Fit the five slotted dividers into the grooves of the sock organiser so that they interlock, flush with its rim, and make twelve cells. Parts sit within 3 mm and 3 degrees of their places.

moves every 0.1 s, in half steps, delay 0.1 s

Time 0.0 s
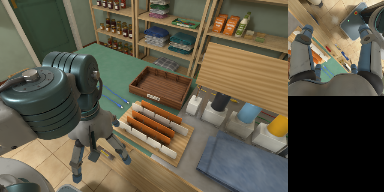C543 R469604304500600500409500541161t500407658i593500658m500593658r407500658e419548261

hold
Ri503500499r497500499
Ri511500495r489500495
Ri518500490r482500490
Ri523500486r477500486
Ri515500490r485500490
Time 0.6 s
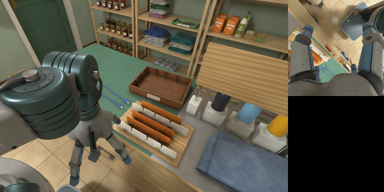C543 R469604304500600500409500541161t500407658i605500652m500593658r395500652e419548261

Ri514500490r486500490
Ri509500492r491500492
hold
hold
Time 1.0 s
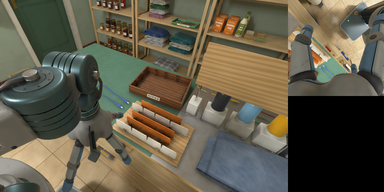C543 R469604304500600500409500541161t500407658i622500640m500593658r378500640e419548261

R500494500e500494500
R500480500e500480500
R500466500e500466500
R500460500e500460500
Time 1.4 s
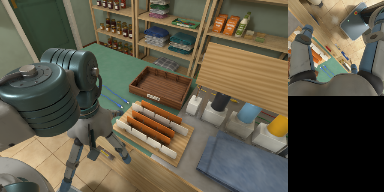C543 R469601304500600500409500541161t500407658i624500638m500593658r376500638e419546261

R500466500e500466500
R500480500e500480500
hold
hold
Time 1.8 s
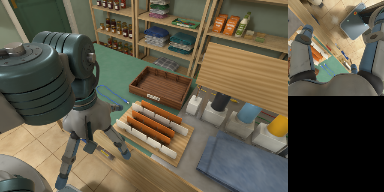C543 R469595304500600500409500541161t500407658i624500638m500593658r376500638e419539261

R500502500500512500500t500503500m500497500
R500500500500528500500t500512500m500488500
R499500501500544500500
R500500500500554500500t500511500m500489500
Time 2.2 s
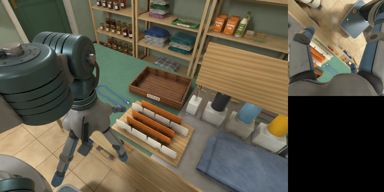C543 R469595304500600500415500553153t500415658i624500638m500586658r376500638e419539261

R500500500500558500500t500511499m500490499e500500489
R500498500500560500500t500511500m500489500
R500498500500562500500t500511500m500489500
R500500500500562500500t500512500m500489500
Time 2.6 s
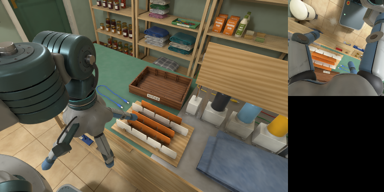C543 R469595304500600500446500584126t500428658i624500638m500573658r376500638e418539259

R499500501500560500500t500512500m500489500
R500500500500560500500t500511500m500489500
R500500500500562500500t500512500m500489500e498500490
R500500500500562500500t500512500m500489500
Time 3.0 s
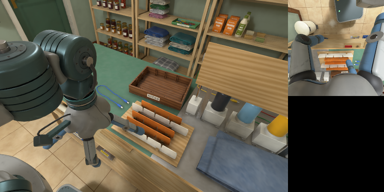C543 R469596304500600500488500599099t500443658i624500638m500561658r376500638e417540258

R500500500500558500500t500512500m500488500
R500500500500554500500t500512500m500488500
R500498500500544500500t500512500m500488500
R499498499501530499500t500513500m500487500
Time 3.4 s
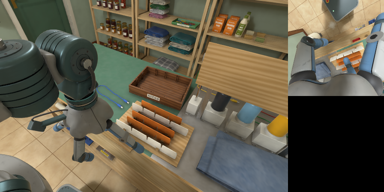C543 R469596304500600499530501595071t500458658i624500638m500547658r376500638e417540257

R499500501500516500500t500513500m500487500
Rt500513500m500487500
R501500501500500500500t500513500m500487500
Rt500506500m500487500
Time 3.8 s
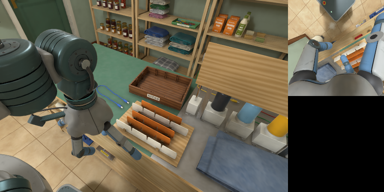C543 R469596304500600499540501592040t500474658i624500638m500532658r376500638e416540257

Rt500502499m500497499
Rt500510496i498500501m500486494r502500501
Rt500504498i499500500m500494497r501500500 B500500497
Rt500511495i497500503m500482492r503500503 B502500487
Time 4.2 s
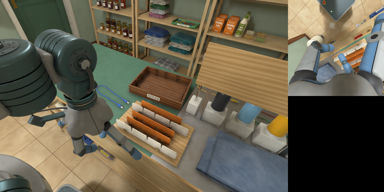C543 R469596304500600500539500592018t500483656i623500639m500520655r377500639e416540257

Rt500515491i495500504m500475486r505500504 B503500471
R501500499t500517490i493500505m500474484r507500505 B505500456
Rt500490505i503500498m500513507r497500497 B506500445
Rt500488506m500514508 B507500437
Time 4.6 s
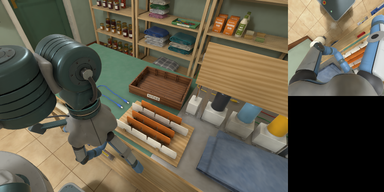C543 R473595297500600500548500588000t500492651i618500643m500505649r383500643e416540255

Rt500489506i505500496m500514508r496500497 B508499431
Ri502500498m500507504r498500498 B508499428
Rt500499501r499500499 B508499428
B508499432
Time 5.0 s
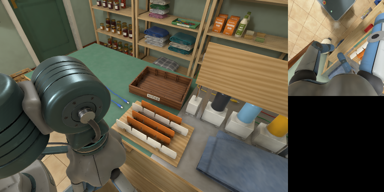C543 R479595279500600500566500576020t500480658i623500639m500519657r377500639e415540251

B507500439
B506500448
B505500460
B503500473
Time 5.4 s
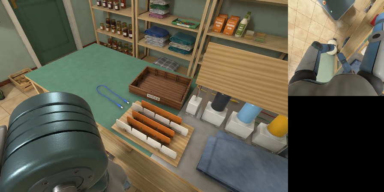C543 R481596264500600500578500563021t500480658i624500638m500520658r376500638e413540247

B501500488
R499498501 B506500503
B517500518
B531501532
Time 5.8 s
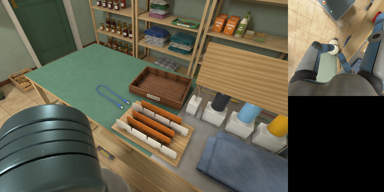C543 R482595263500600500579500561021t500480658i624500638m500520658r376500638e413540247

R506500506 B543502544
R503500506 B551502552
B557503556
B560503558
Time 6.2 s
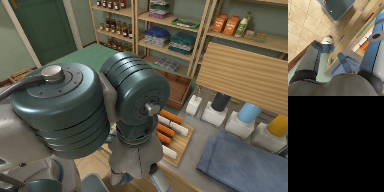C543 R499596289500600500570500571021t500480658i624500638m500520658r376500638e430540262

B558503556
B552503550
B544502542
B533501530
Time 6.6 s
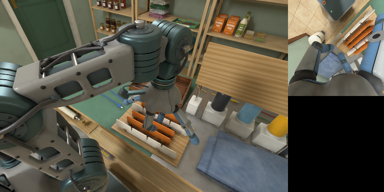C543 R513596324500600500557500582021t500480658i624500638m500520658r376500638e450540286

B519501517
R499500493
hold
hold
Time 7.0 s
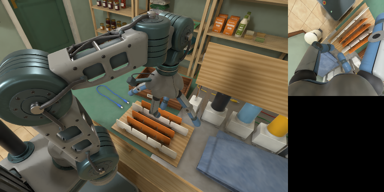C543 R516595334500600500554500584021t500480658i624500638m500520658r376500638e456540296

hold
R500500503
hold
hold
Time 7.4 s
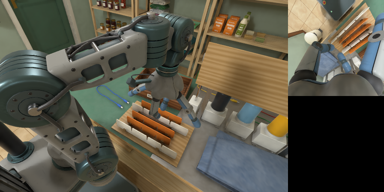C543 R516596333500600500554500584021t500480658i624500638m500520658r376500638e456540295

B500500500
R500508506
R497532525501500504500
R493568550500500508500
R485602569500500511500
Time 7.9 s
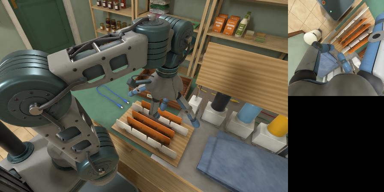C543 R515598335499600500554500584021t500480658i624500638m500520658r376500638e457540296

R474628572496502510500
R460640561492502509500e536498546
R454636541489500503500e530500552
R458616520487498499500e523500545
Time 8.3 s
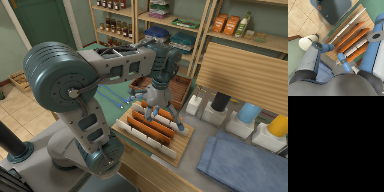C543 R510623349491600497554508584021t500480658i624500638m500520658r376500638e465539304

R466588503489498497500e516498535
R479552496493498496500
R490522496
hold
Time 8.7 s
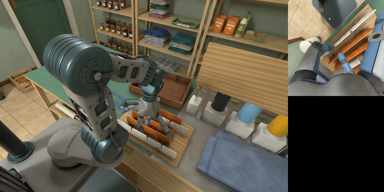C543 R503642351492599488553514583021t500480658i624500638m500520658r376500638e469539312

R500500500500500500500
hold
hold
R500518500
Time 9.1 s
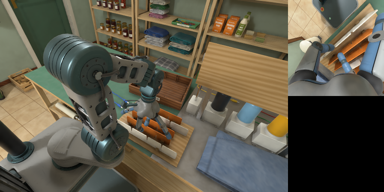C543 R503643351493599488553514584021t500480658i624500638m500520658r376500638e469539312

R501538501499500501500e526500522
R503552503e536502529
R503554503e536506532
R501550501500500500500e530508529
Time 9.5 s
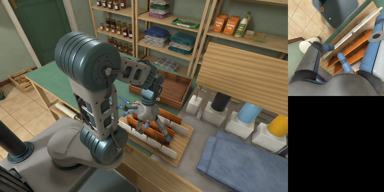C543 R503650351492599487553515583021t500480658i624500638m500520658r376500638e474539316

R500546503t500505500m500495500e527512527
R500542500e524512521
R499536499t500506500m500494500e519512518
R500520500t500506500m500494500e510508510
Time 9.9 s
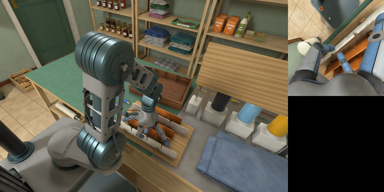C543 R503660352491599486553516583014t500484658i624500638m500517658r376500638e480541322

Rt500506500m500494500e503504500
R500500500t500506500m500494500
Rt500505500m500494500
Rt500506496i499500501m500492495
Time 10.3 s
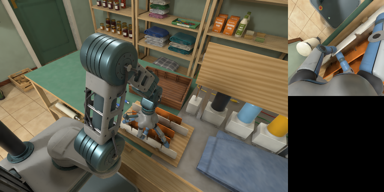C543 R503662352492599487553515583002t500490658i624500638m500511658r376500638e481542323

R500488500t500516489i495500504m500476484r502500502
R499464499t500524481i493500506m500464470r504500504
R500432503500504500500t500526481m500461467r507500506
R503408508499508501500
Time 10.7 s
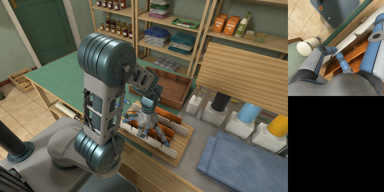C543 R503659352492599487553515583000t500492657i623500639m500509657r376500638e480541321

R507414527499522501500
R515442551500544500500
R520472568500562500500
R522490575500568500500
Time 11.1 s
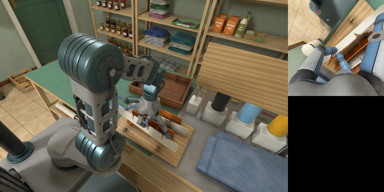C543 R505643357490599489567515573000t500492656i623500638m500509657r376500638e475539316

R520498573500566500500
R520500573500566500500
R520500573500566500500
R520500573501566499500
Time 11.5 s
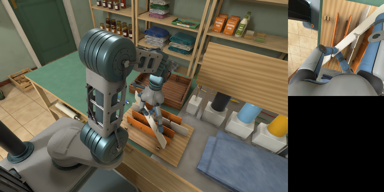C543 R509642372486599494593515533000t500492656i623500638m500509657r376500638e481541326

R519500572501566499500e522512538
R519500572501566499500
R519500572501566499500
R519500575501566499500
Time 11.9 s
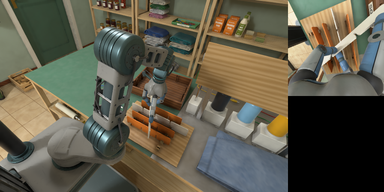C543 R513642388485599501598515486000t500492656i623500638m500509657r376500638e486543336

R518500573501566499500
R519500572501566499500
R519500572500566497500
R519500572500566497500
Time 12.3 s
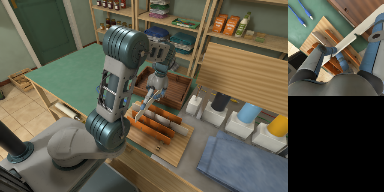C543 R518642403488599508580514442000t500492656i623500638m500509657r376500638e489545346

R518498573501566499500
R518498573500566500500
R519500575499566499500e506518551
R519502575500566497500
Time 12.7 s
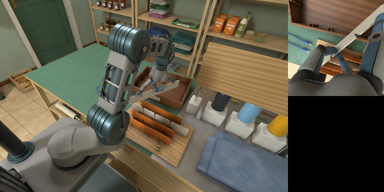C543 R522642419494599512544513411000t500492656i623500638m500509657r376500638e490547357

R519500572501568499500
R518498573501566499500
R518500573499564499500
R518500571499564499500
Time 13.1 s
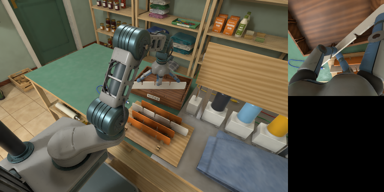C543 R526642434500599513497513401000t500492656i623500638m500509657r376500638e491552369

R516504561501556499500e491520561
R512510545501540499500e476508561
R506512525501524499500e471498553
R500508511
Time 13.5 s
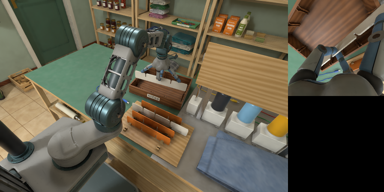C543 R530643447504599511459512410000t500492656i623500638m500509657r376500638e489556382

Rm500461466
hold
hold
hold
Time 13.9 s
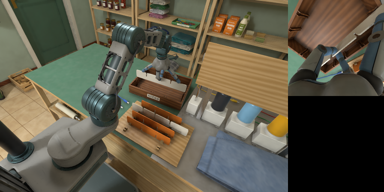C543 R530644448505599511455513412000t500492656i623500638m500509657r376500638e487555385

hold
R500504500496500501500
R499510501494500503500
R499514501494500503500
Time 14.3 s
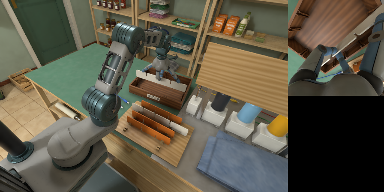C543 R530644448505599510455512411000t500492656i623500638m500509657r376500638e487556386

R500514500494500503500
R501512501494500503500
R501514501494500503500
R501520499
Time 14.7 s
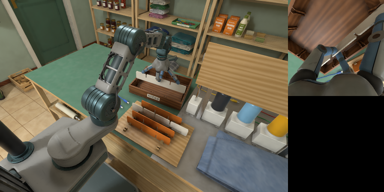C543 R530647448503600506455507411000t500492656i623500638m500509657r376500638e488559389

R500530497
R500540500
R500548500t500524483
R500552500
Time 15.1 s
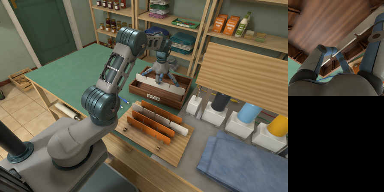C543 R530653448502600505455505411000t500492656i623500638m500509657r376500638e489561391

R500546500
R500536500
R500524500t500519488i495500504m500469476r505500504
Rt500507496i498500501m500488493r502500501
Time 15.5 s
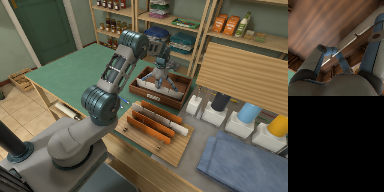C543 R530663448502600504455505411000t500492656i623500638m500509657r376500638e491565393

Rt500499500i499500500m500501500r500500501
Rt500497500m500503500
Rt500495500i501500500m500505500r501500501
Rt500489500i502500499m500510499r501500501
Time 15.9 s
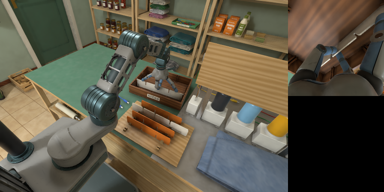C543 R530664448503600505455505411002t500490657i623500638m500511658r375500637e491565394

Rr499500499
Rt500494501i498500502m500505500
Ri498500502
Rr501500500
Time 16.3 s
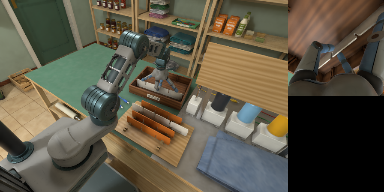C543 R530664448502600505455505411021t500480657i626500636m500520657r374500636e491565393

Rt500501500r501500501
Rr503500503
hold
Rr504500504
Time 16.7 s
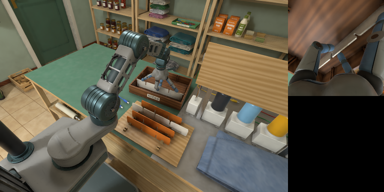C543 R530664448503600505455505411020t500480658i626500636m500520657r374500636e491565394

R500490500i498500502r503500502
R500468500r502500502
R498444487i497500503r502500502
R497428466501502499500i499500501r499500500
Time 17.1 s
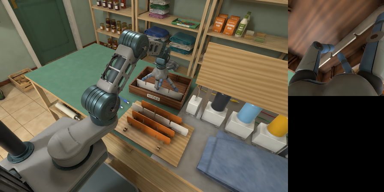C543 R530661448502600505455505411020t500481658i625500638m500520657r377500639e491564393

R495440436501504499500
R492468411503504500500
R489492394504504499500i501500499
R489500388504504499500
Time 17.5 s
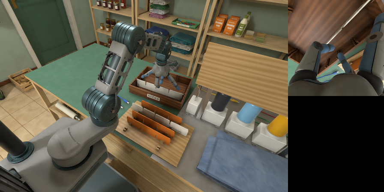C543 R529650437504600507453508412020t500481658i623500639m500519657r376500638e487553382

R489500388503504497500
R489500388501506499500
R489500388503506500500e479472415
R489500388504506499500e479478415
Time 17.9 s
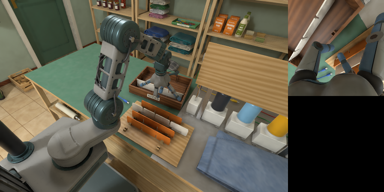C543 R526650413506599510451512414020t500481658i624500638m500519657r376500638e481544365

R491500390
R491500395501504499500
R492508417501504499500
R495522445
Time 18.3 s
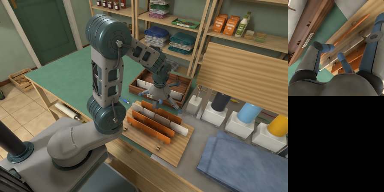C543 R524650391508599512448515416020t500481658i624500638m500519657r376500638e476540347

R497524472
hold
R500502497
hold
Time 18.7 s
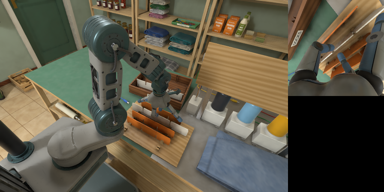C543 R523654383508599513447515416020t500481658i624500638m500519657r376500638e475540344

hold
R500518500t500502499m500497499
R500536500t500508497i498500502m500489495r502500502
R500542500t500505500i499500500m500496500r500500499
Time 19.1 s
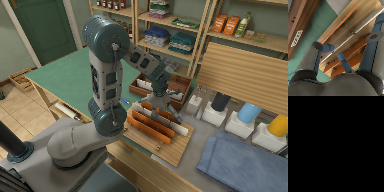C543 R523655383509599513447515416019t500481657i624500638m500519657r376500638e476540345

R500536500i500500499m500498501
R500522500t500502502i501500499m500500503
Rt500504500m500498501
Rt500505500m500496500
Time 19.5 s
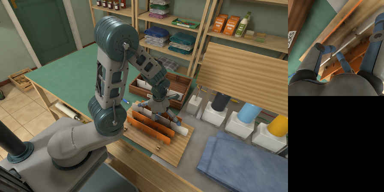C543 R523662383508599512447515416009t500486657i624500638m500514657r376500638e482541349

Rt500505500m500495500
Rt500505500m500495500
R500488500t500505497i499500501m500492496r501500501
R500468500t500515489i494500505m500477484r503500503
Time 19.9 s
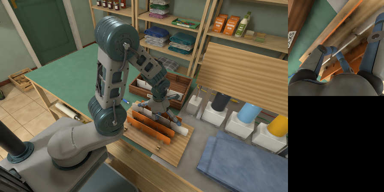C543 R524662383508599513447515416001t500491658i624500638m500511658r376500638e482541349

R499440501t500523482i493500506m500464471r507500506
R497416506t500525481m500463468r507500506
R486416526t500525482i493500506e446494467
R468436553501496501500
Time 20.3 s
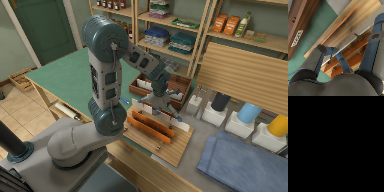C543 R523651383509599513447515417000t500493656i623500639m500509657r377500639e473539343

R461462580499494501500
R468484598499494501500
R484496605499494501500
R502500606
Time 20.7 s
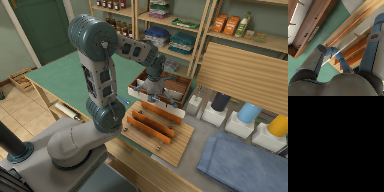C543 R517642398508599513449515415000t500493656i623500639m500509657r377500639e468539346

R515500605500496500500
R525500606
R533500603500498500500
R539500600501498499500
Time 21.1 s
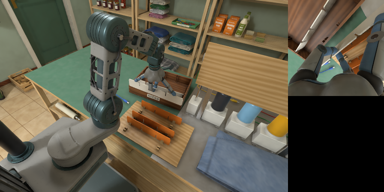C543 R519642420507599512452514413000t500493656i623500639m500509657r377500639e475542363

R540500599501496499500
R543500599
R546500599501498499500
R546500599501498499500
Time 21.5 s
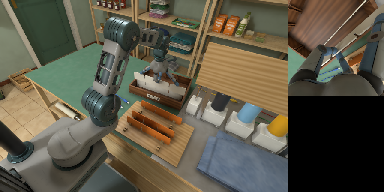C543 R527642441506599512453513413000t500493656i623500639m500509657r377500639e483550380

R543500593501498499500
R539502589e523582573
R536506575503498500500e512588568
R525518552e505576549
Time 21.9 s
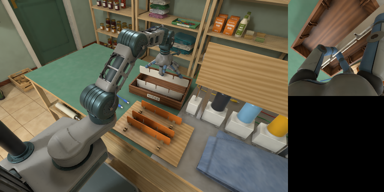C543 R536642460506599511454513412000t500493656i623500639m500509657r377500639e490566396

R514522528
R509514511
hold
hold
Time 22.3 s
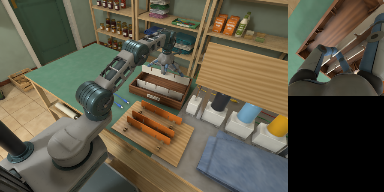C543 R540646468505599512455513412000t500493656i623500639m500509657r377500639e492578403

R499498501501500499500
hold
R500498500
hold
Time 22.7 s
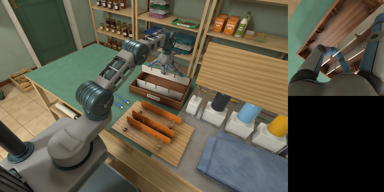C543 R540646468506599513455514412000t500493656i623500639m500509657r377500639e491578403

hold
R500504500497500500500
R500508500496500501500e499528516
R500514500494500503500t500524483m500463468
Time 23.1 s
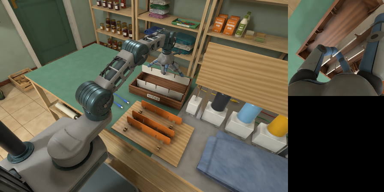C543 R540646468506599512455513412000t500493656i623500639m500509657r377500639e491578403

R499518499
R501524499497500500500
R500532500
R499540504
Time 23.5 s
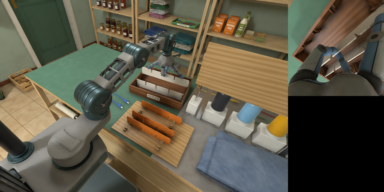C543 R540651468505599509455510411000t500493656i623500639m500509657r377500639e491583406

R500544503
R501544501
R503542503
R501534501
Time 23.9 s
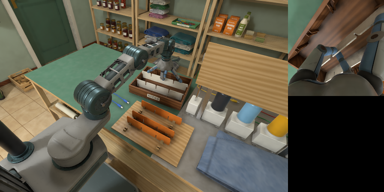C543 R540660468505600509455510411000t500493656i623500639m500509657r377500639e491586407

R501524501t500518488i495500504m500470477r505500504
Rt500506497i498500501m500489494r502500501
Rt500499500i500500501m500501500r500500501
Rt500497500m500503500r501500501
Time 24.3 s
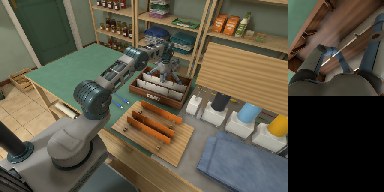C543 R540663468505599509455510411000t500492657i623500639m500510657r376500638e492588407

R500504500t500495500i501500500m500505500
Rt500490500m500509500r501500501
Ri501500499m500509500r500500499
Rt500494501i499500500m500505501
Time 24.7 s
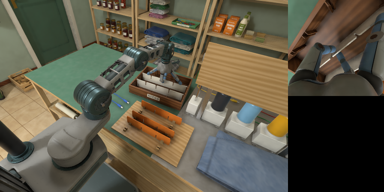C543 R540664468505599509455510411013t500484657i624500638m500516657r376500638e492588407

Ri499500500r499500499
Ri499500500
Ri499500501
Ri497500503
hold
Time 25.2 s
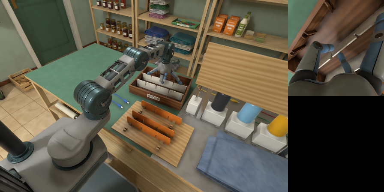C543 R540664468505599509455510411021t500480658i625500637m500520658r374500636e492588407

Ri498500502r501500501
R500490500
R499470501
R496446490499500501500i500500501r502500502
R493430470i501500499r501500501
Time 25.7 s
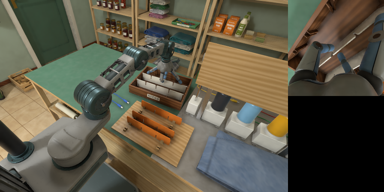C543 R540660468505599509455510411021t500480658i623500639m500520658r375500637e492587407

R485438444497502503500
R477466418494504503500
R471490401492504506500
R469498397490504504500
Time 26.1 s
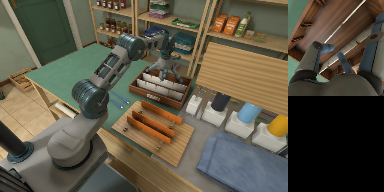C543 R536650455503600506453507412021t500480658i624500638m500520658r376500638e487571401

R471500396490502504500
R469500397490502504500
R471500396492504506500
R472500397492504506500
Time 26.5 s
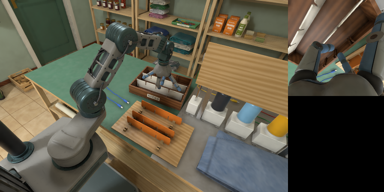C543 R530650433501600501452501412021t500480658i624500638m500520658r376500638e480558391

R472500397492504506500
R469500397490502504500
R471500396490502504500
R471500396492504506500
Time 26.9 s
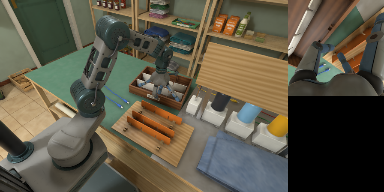C543 R523650412498600496450495414021t500480658i624500638m500520658r376500638e473549381

R472500397492504506500
R472500397492504506500
R472500400490502504500
R475500403490502504500
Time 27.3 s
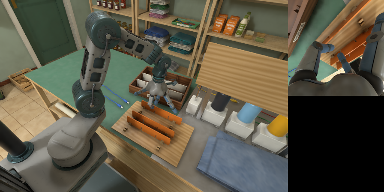C543 R517650390494599491448490415021t500480658i624500638m500520658r376500638e468544373

R480508421493502504500
R485522449496502504500
R494524475
hold
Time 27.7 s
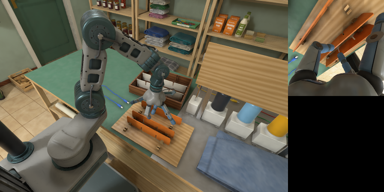C543 R513653376492599488447485416021t500480658i624500638m500520658r376500638e465542367

R501502499
hold
hold
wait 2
R500518500
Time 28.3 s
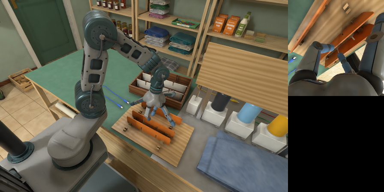C543 R513654375491599487447485416021t500480658i624500638m500520658r376500638e466542368

R501536499t500505500m500494500
R501542499
R500536500t500505500m500494500
R499522501t500505500m500494499
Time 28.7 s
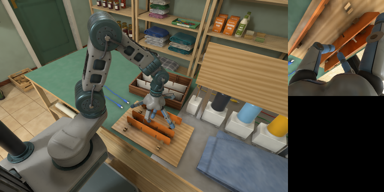C543 R513660375491599487447484417014t500484658i624500638m500516658r376500638e470544369

Rt500505500m500494500
Rt500505500m500494500
R499500499t500506500m500494500
Rt500505497m500492495
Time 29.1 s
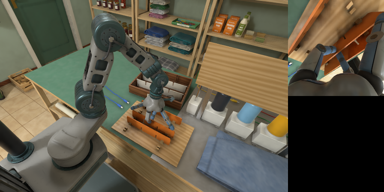C543 R513662375492599487447485416002t500489658i624500638m500510658r376500638e472545370

Rt500514491i497500503m500476484r503500503e492506509
Rt500523483i494500506m500463470r506500506e486512514
R500500500t500526481i493500506m500461466r507500506e485516513
Ri492500506m500461466r508500506e485518510
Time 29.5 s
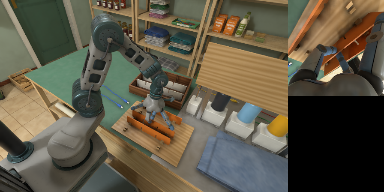C543 R513662375492599487447485416000t500492657i624500639m500508658r377500639e470546371

Re480518509
Ri493500506r507500506e482520507
Re479520504
Re483522503
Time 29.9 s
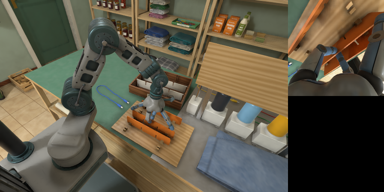C543 R513662375492599487447485416000t500492656i623500639m500508657r377500639e467549373

Re484522502
Re483522500
hold
hold
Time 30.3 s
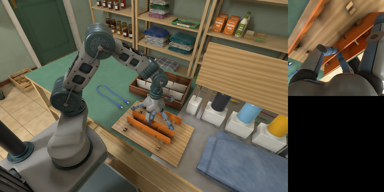C543 R513662375491599487447485416000t500492656i623500639m500508657r377500639e463554373

R500478500
R500452500
R500424506500498500500
R502412516500492500500
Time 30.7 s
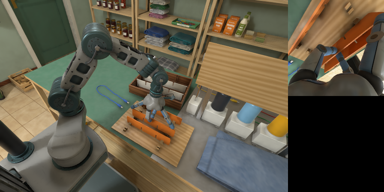C543 R513658375492599487447485416000t500492656i623500639m500508657r377500639e460552372

R510424544500474500500
R516450572500454500500
R525478589503442500500e495544537
R531496592503438500500
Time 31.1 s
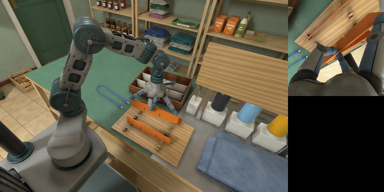C543 R515643384495599486463486408000t500492656i623500639m500508657r377500639e455549375

R530502589504436499500
R540502590504436499500
R543504587503438500500
R543502587504438501500
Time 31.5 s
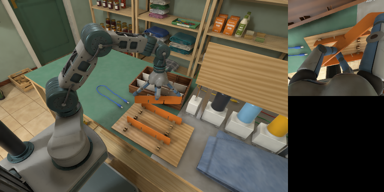C543 R522642403501599488508488401000t500492656i623500639m500508657r377500639e459557383

R547502586504438501500
R552502582506438500500
R552502582506438500500t500524483m500460465r507500506
R554502582504438501500
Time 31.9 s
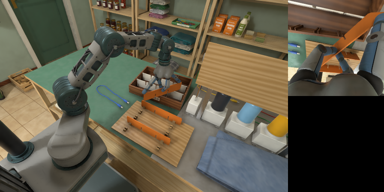C543 R532643421504600491550490414000t500492656i623500639m500508657r377500639e468562392

R556504580504444501500
R556508577504452501500
R552510570503464500500
R549512562503474500500
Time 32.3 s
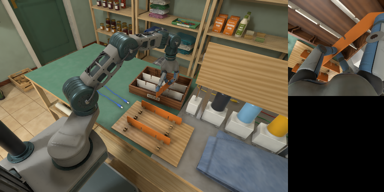C543 R543643437505600495581493441000t500492656i623500639m500508657r377500639e482571399

R537510545503484500500
R527506532501490499500
R519504524501494499500e542540494
R510504513503496500500e530530493
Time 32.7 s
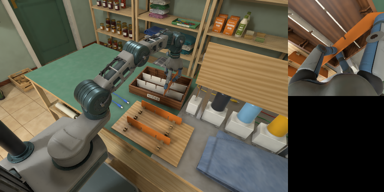C543 R550646447506600496588493454000t500492656i623500639m500508657r377500639e494580403

hold
hold
hold
hold
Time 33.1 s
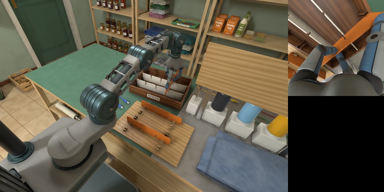C543 R551646449506600497589493455000t500492656i623500639m500508657r377500639e497584402

hold
R500506503e503496500
R500512503e501490499
R501520501e501490499
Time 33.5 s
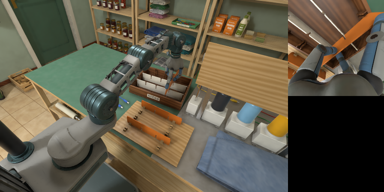C543 R552647449506600497589493455000t500492656i623500639m500508657r377500639e497584402

R501522501500500500500e503496497
R501530501e504498496
R501534501e504498496
R497538503e503498497
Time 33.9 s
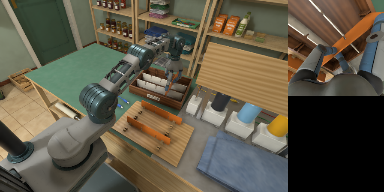C543 R552652449506600497589493455000t500492656i623500639m500508657r377500639e497582401

R497538503
R499538501
R499534501
R499526501
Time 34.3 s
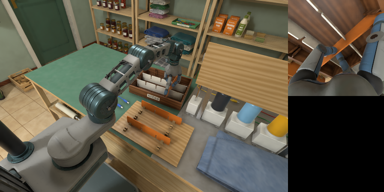C543 R551660450506600497589493455000t500492656i623500639m500508657r377500639e498583401

R500518500500500500500t500518488i495500504m500468475r505500504
R500510500t500506496i498500501m500488493r502500501
Rt500499500i499500500m500501500r499500500
Rt500497500i499500501m500503500
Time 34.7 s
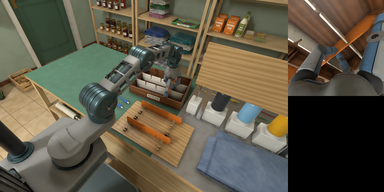C543 R551663450507600497589493456000t500491657i623500639m500508657r377500639e498584401

Rt500496500i499500501m500505500r499500499
Rt500489500i502500498m500511499r501500501
Rt500492500i500500501r501500500
Rt500495501m500506500r500500499
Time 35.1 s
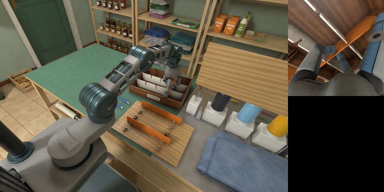C543 R551664450506600497589493456009t500486657i624500638m500514658r375500637e498584401

Ri499500501r501500501
Rr499500500
hold
Ri501500500r502500502
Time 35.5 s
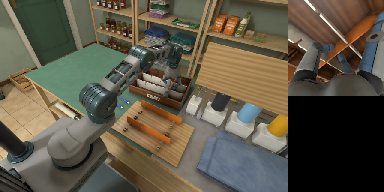C543 R551664450506600497589493456021t500481658i625500637m500520658r375500637e498584401

Rr502500502
Rr501500501
R500490500501500501500
R500468500503500506500r502500502
R497444489504496510500i498500502
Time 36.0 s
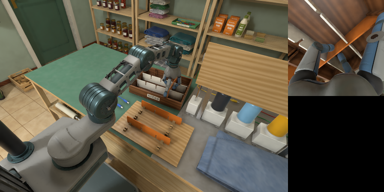C543 R551662450505600497589494456021t500481658i625500637m500520658r375500637e498584401

R490430470504488510500r501500501
R478440448503476506500i499500501
R464466425501464504500
R455490411500456503500
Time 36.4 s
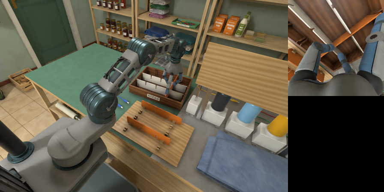C543 R548651442501600500594499467021t500481658i624500638m500520658r376500639e498572394

R452498403499454501500
R451498401499454501500
R450500403499454501500
R452500403499454501500
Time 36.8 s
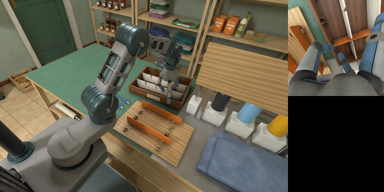C543 R538650423500600501600500500021t500481658i624500638m500520658r376500639e490554381

R452500403499454501500
R452500403499454501500
R452500403497454500500
R452500403497454500500
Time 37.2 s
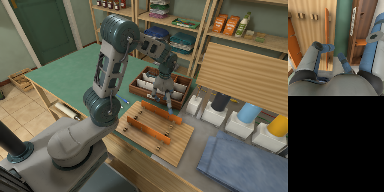C543 R528650402501600501594499533021t500481658i624500638m500520658r376500639e482545367

R451500404497454503500
R452500403497454503500e461484425
R454500404499454501500
R461498417499460501500
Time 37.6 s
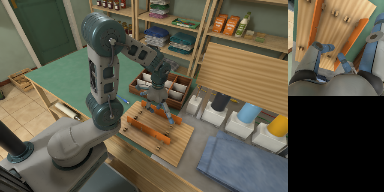C543 R517650382500600501578499563021t500481658i624500638m500520658r376500639e473540352

R474498446499474501500
R484500470499486501500
R490502479499490501500e497500477
R491500480499490501500e508500466
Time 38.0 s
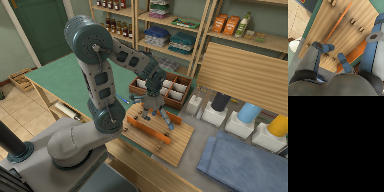C543 R512650372500600501565499576021t500481658i624500638m500520658r376500639e466539341

R494500480499490501500e525500446
R491500480499492501500e532500433
R488500477500492500500e521500445
R487502479500490500500e505500460
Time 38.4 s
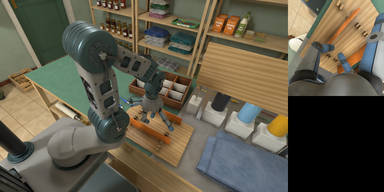C543 R510650368500600500560500580021t500481658i624500638m500520658r376500639e469539331

R489512480500490500500e512500473
R489524480501490501500e524500479
R493520485501494501500e518500487
hold
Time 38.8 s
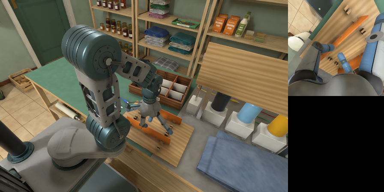C543 R508653363500600500554500584021t500481658i624500638m500520658r376500639e472539325

hold
hold
hold
hold
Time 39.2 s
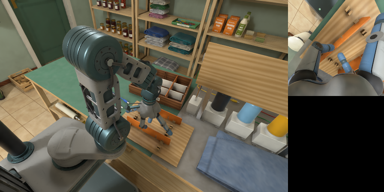C543 R508654363500600500554500584021t500481658i624500638m500520658r376500639e473539324

R501512501
R501524501
R500530500e526502517
R499530499t500505500m500495500e526504514
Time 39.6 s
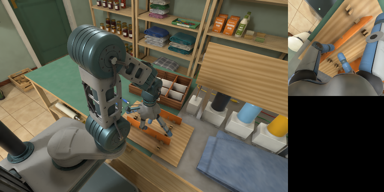C543 R508657363500600500554500584021t500481658i624500638m500520658r376500639e475539326

R499528499e521504515
R500524500t500506500m500495500
Rt500506500m500495500
R500504500t500506500m500495500
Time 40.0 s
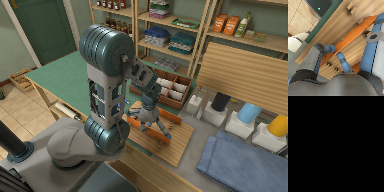C543 R508662363500600500554500584010t500486658i624500638m500515658r376500638e479540329

Rt500506500m500494500
Rt500502500m500494500
Rt500500499m500497499
R500488500t500512493i498500502m500483490r502500502
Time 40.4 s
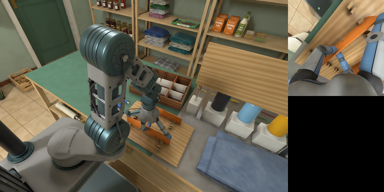C543 R508662363500600500554500584001t500490659i624500638m500511659r376500638e480540330

R500464500t500523485i495500504m500470477r505500504e483496466
R503436503t500529479i493500506m500462467r507500506e474496444
R501412507500502500500t500527480e468496435
R506414528500512500500e478498465
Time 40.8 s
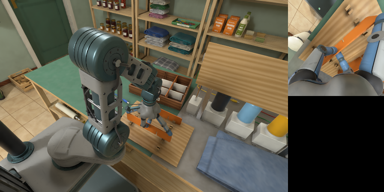C543 R508653363500600500554500584000t500493657i624500639m500509657r377500639e476539323

R513438561500526500500e502500516
R521468585499536501500e523504556
R522490595499538501500
R521498593500538500500
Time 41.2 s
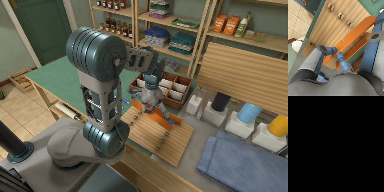C543 R511642377500600500570500572000t500493657i624500638m500509657r377500639e475539323

R521500593500540500500
R521500593501540499500
R522500592501538499500
R522500592501538499500
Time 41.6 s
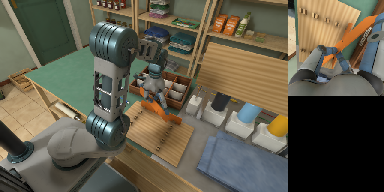C543 R516642396500600499587501549000t500493657i624500639m500509657r377500639e482542341

R521500593501538499500
R519500592501538499500
R521500590501538499500
R522500592501538499500
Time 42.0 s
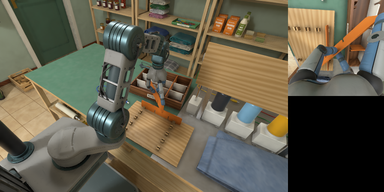C543 R520642415500600499597500523000t500493657i624500639m500509657r377500639e486546357

R522500592501538499500
R519500592501538499500
R519500592501538499500
R521500593501538499500
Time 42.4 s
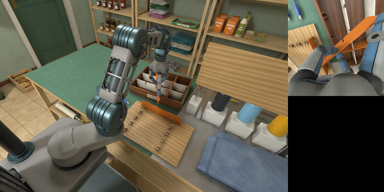C543 R525642434500600499600500495000t500493657i624500639m500509657r377500639e489553374

R522500592501538499500
R521502590501538499500
R521502588501538499500
R516510575501532499500
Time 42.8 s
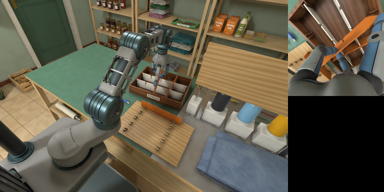C543 R529642453499600499594500467000t500493657i624500639m500509657r377500639e492565391

R512524551501520499500
R507524527501510499500
R504512510
hold
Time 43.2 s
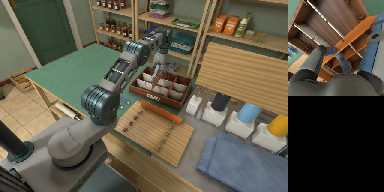C543 R531646463499600499589500454000t500493657i624500639m500509657r377500639e493578402

hold
R500512500501500499500
R500524500
R500532500t500526482m500462467
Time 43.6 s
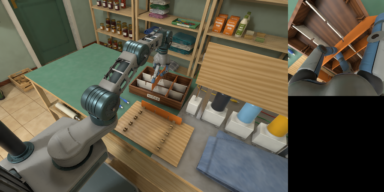C543 R531648463500600500589500454000t500493657i624500639m500509657r377500639e493578402

R500534500
R500542500
R500546500e510518498
R500546500e510520498
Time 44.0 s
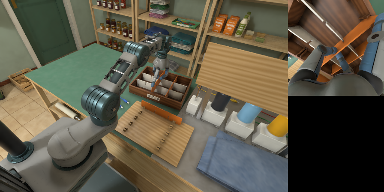C543 R531656463500600500589500454000t500493657i623500639m500509657r377500639e493580402

R501542499e507516501
R499532499e504510504
R500520500t500520487i495500504m500470477r505500504
R500508500t500507496i498500501m500489493r502500501
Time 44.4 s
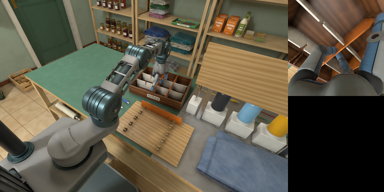C543 R531664463500600500589500454000t500493657i624500638m500509657r377500639e494583403

Rt500499500i500500501m500501500r500500501
Rt500497500m500503500r501500501
Rt500495500i500500501m500505500r499500500
Rt500489500m500510500r501500501
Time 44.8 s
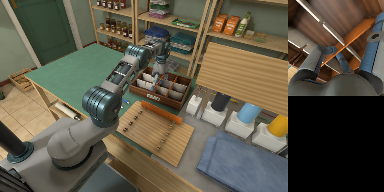C543 R531664463500600500589500454003t500490657i624500638m500512657r376500638e494583403

Rt500490500i500500499
Rt500494500m500505500
hold
hold
hold
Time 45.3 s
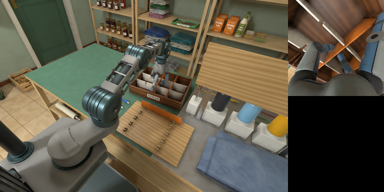C543 R531664463500600500589500454021t500480657i625500637m500520657r375500637e494583403

hold
R500480500r502500502
R500456497500498500500
R500434483500488500500i498500501r501500501
R500430460500476500500i499500501
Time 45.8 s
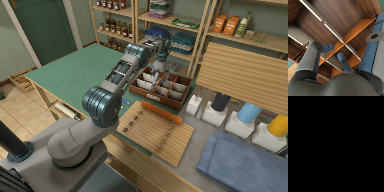C543 R531658462500600500590500455021t500480657i625500637m500520657r377500639e494581402

R499452432500460500500r499500499
R496480412499446501500
R495496402499440501500
R496498401499438501500
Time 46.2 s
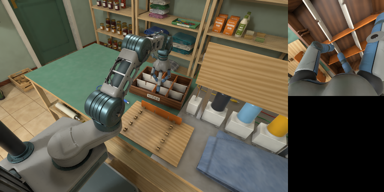C543 R531650448501600500599499486021t500480657i624500638m500520657r376500638e494567390

R495498400499438501500
R496500401499440501500
R495500402499440501500
R495500402499438501500
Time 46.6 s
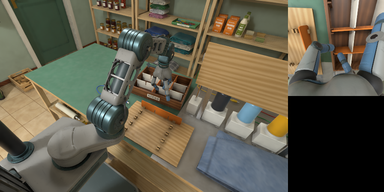C543 R530650427501600500595499530021t500480657i624500638m500520657r376500638e493556374

R495500402499438501500
R498500402499440501500e496478421
R498500405499442501500
R496502412499446501500
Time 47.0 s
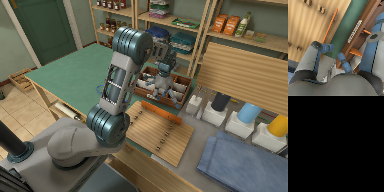C543 R529650406500600501573499568021t500480657i624500638m500520657r376500638e492550357

R495514439499462501500
R497524466499478501500
R500520486
hold
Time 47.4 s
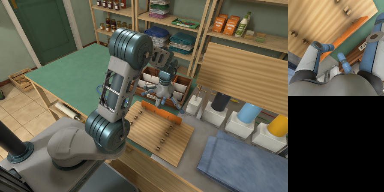C543 R528653395500600500554500584021t500480657i624500638m500520657r376500638e492547348

hold
R500500500
hold
R500506500
R500518500
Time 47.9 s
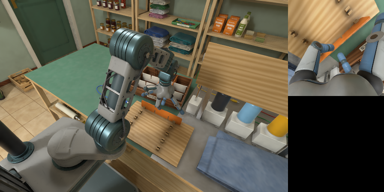C543 R528654395500600500554500584021t500480657i624500638m500520657r376500638e492548348

R500528500
R500530500
R500528500t500504500m500495500
R500526500
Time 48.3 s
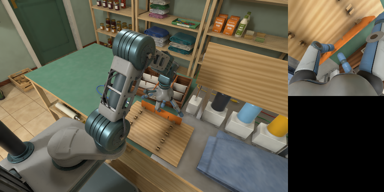C543 R528659395499600500554500584021t500480657i624500638m500520657r376500638e493549350

R500520500t500504500m500495500
Rt500504500m500495500
Rt500504500m500495500
Rt500504500m500495500
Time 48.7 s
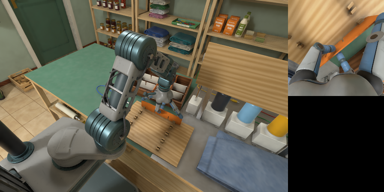C543 R528662395500600500554500584009t500486657i624500638m500513658r375500638e495551352

Rt500504500m500495500
R500496500t500504500m500495500
R500478500t500505500m500499500
R500456500t500505497i499500501m500491495r501500501
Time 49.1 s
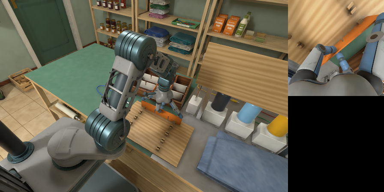C543 R528662395500600500554500584002t500489658i624500638m500510659r375500638e495550351

R499430504t500515490i496500503m500475483r504500503
R499414513500506500500t500523483i493500506m500462469r507500506
R493422541500522500500t500524481m500461466
R486446571499540499500m500461467
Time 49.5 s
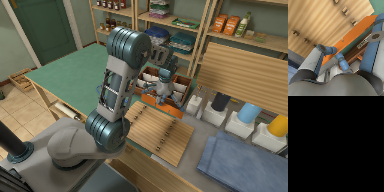C543 R528647397500600501557499582000t500492656i623500639m500508657r377500639e490546347

R481474596497550500500t500524483i493500506r507500506
R480492603499556501500
R480500603500558500500
R480500603501558499500
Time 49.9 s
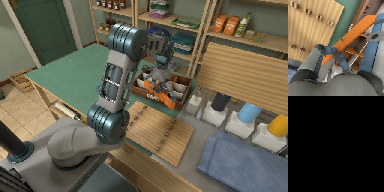C543 R524642416500600499583501556000t500491656i623500639m500508657r377500639e489548358

R478500605501556499500
R478500605501556499500e498536576
R480500603500556500500e496540578
R480500603500558500500
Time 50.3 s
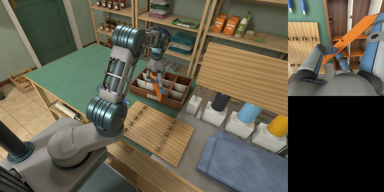C543 R520642438500600499598500517000t500491656i623500639m500508657r377500639e488554375

R478500605501558499500
R478502605501556499500
R481502599501554499500
R484506591501550499500
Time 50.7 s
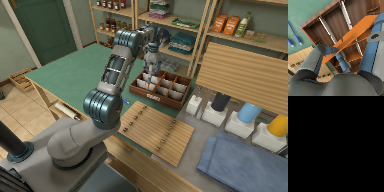C543 R516642460499600499597500476000t500491656i623500639m500508657r377500639e486564394

R486518565503536497500
R493526538503520497500
R500518514503508500500
R500506506
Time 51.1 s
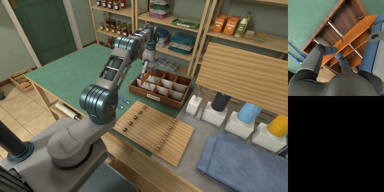C543 R513646472500600499589500454000t500491656i623500639m500508657r377500639e483575406

hold
hold
hold
R503506497499500499500
R506512497
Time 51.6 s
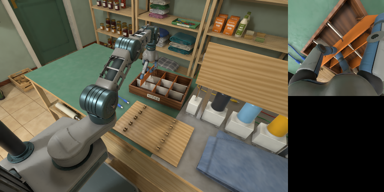C543 R513646472500600500589500454000t500491656i623500639m500508657r377500639e483576407

R504520499
R501524499
R500530500501500499500
R499532501
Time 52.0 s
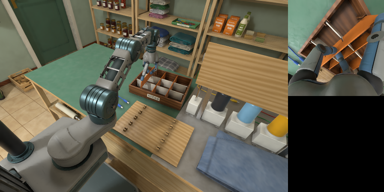C543 R514650471500600499589499454000t500491656i623500639m500508657r377500639e484577407

R497538500
R496540501
R497540500
R499536501
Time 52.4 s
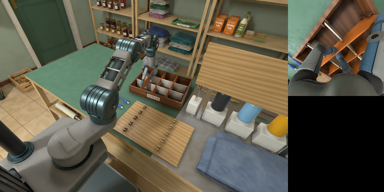C543 R514658472501600500589499454000t500492656i623500639m500508657r377500639e484578407

R499528501500500500500
R499520501t500518488i495500504m500469476r505500504
Rt500506497i498500501m500488494r502500501
Rt500499500i499500500m500501500r500500501
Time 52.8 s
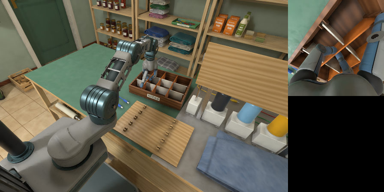C543 R514664472501600499589499454000t500491656i623500639m500508657r377500639e484581408

R500504500t500497500i499500501m500503500
Rt500495499i502500499m500505499
Rt500490500i502500498m500511499r501500501
Rt500492501i499500501r500500499
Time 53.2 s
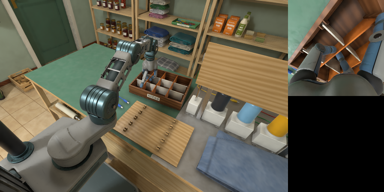C543 R514664472501600500589499454004t500488656i624500638m500511657r375500638e484581409

Rm500507500
Rt500499501m500502500
Rm500500501
Ri498500502
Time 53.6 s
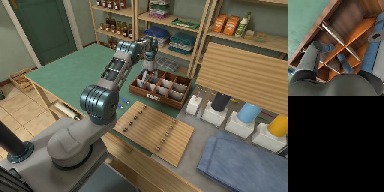C543 R514664472501600500589499454021t500480657i625500637m500520657r374500637e484581409

Ri497500503
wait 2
R501482499i498500502
R500460497t500499500m500501499r501500501
R499436496r502500502
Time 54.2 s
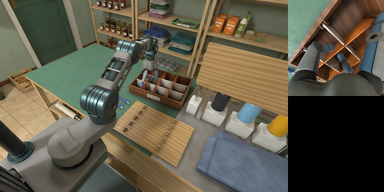C543 R514661472501600500589499454021t500480657i623500639m500520658r375500637e484580408

R494422489t500494500i501500499m500506500r501500501
R487416476t500494500e494452469
R478416462t500494500m500506500
R477424452t500492500m500508500
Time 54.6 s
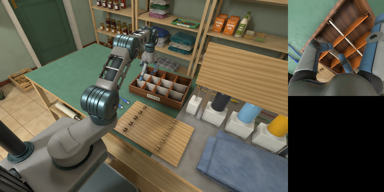C543 R512646468501600500589499454031t500475657i624500638m500525658r376500638e482572404

R476434454t500494500m500506500
R478450462t500493500m500507500
R484464473m500505500
R493482485
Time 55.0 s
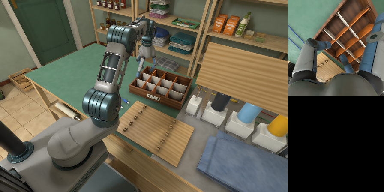C543 R507633460501600500589499454046t500467657i624500638m500532657r376500638e480560394

hold
hold
hold
hold
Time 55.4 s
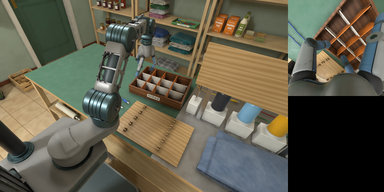C543 R507632459501600500589499454051t500465657i624500638m500535657r376500638e479558392

hold
hold
hold
hold
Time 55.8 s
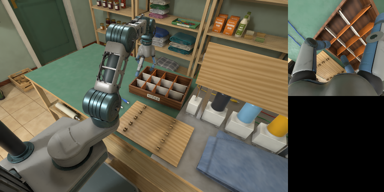C543 R507632459501600500589499454051t500465657i624500638m500535657r376500638e479558392

hold
hold
hold
hold
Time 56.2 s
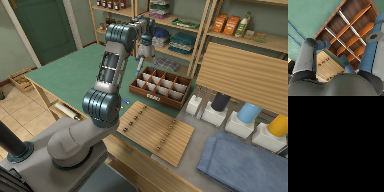C543 R506632459501600500589499454051t500465657i624500638m500535657r376500638e479558392

done
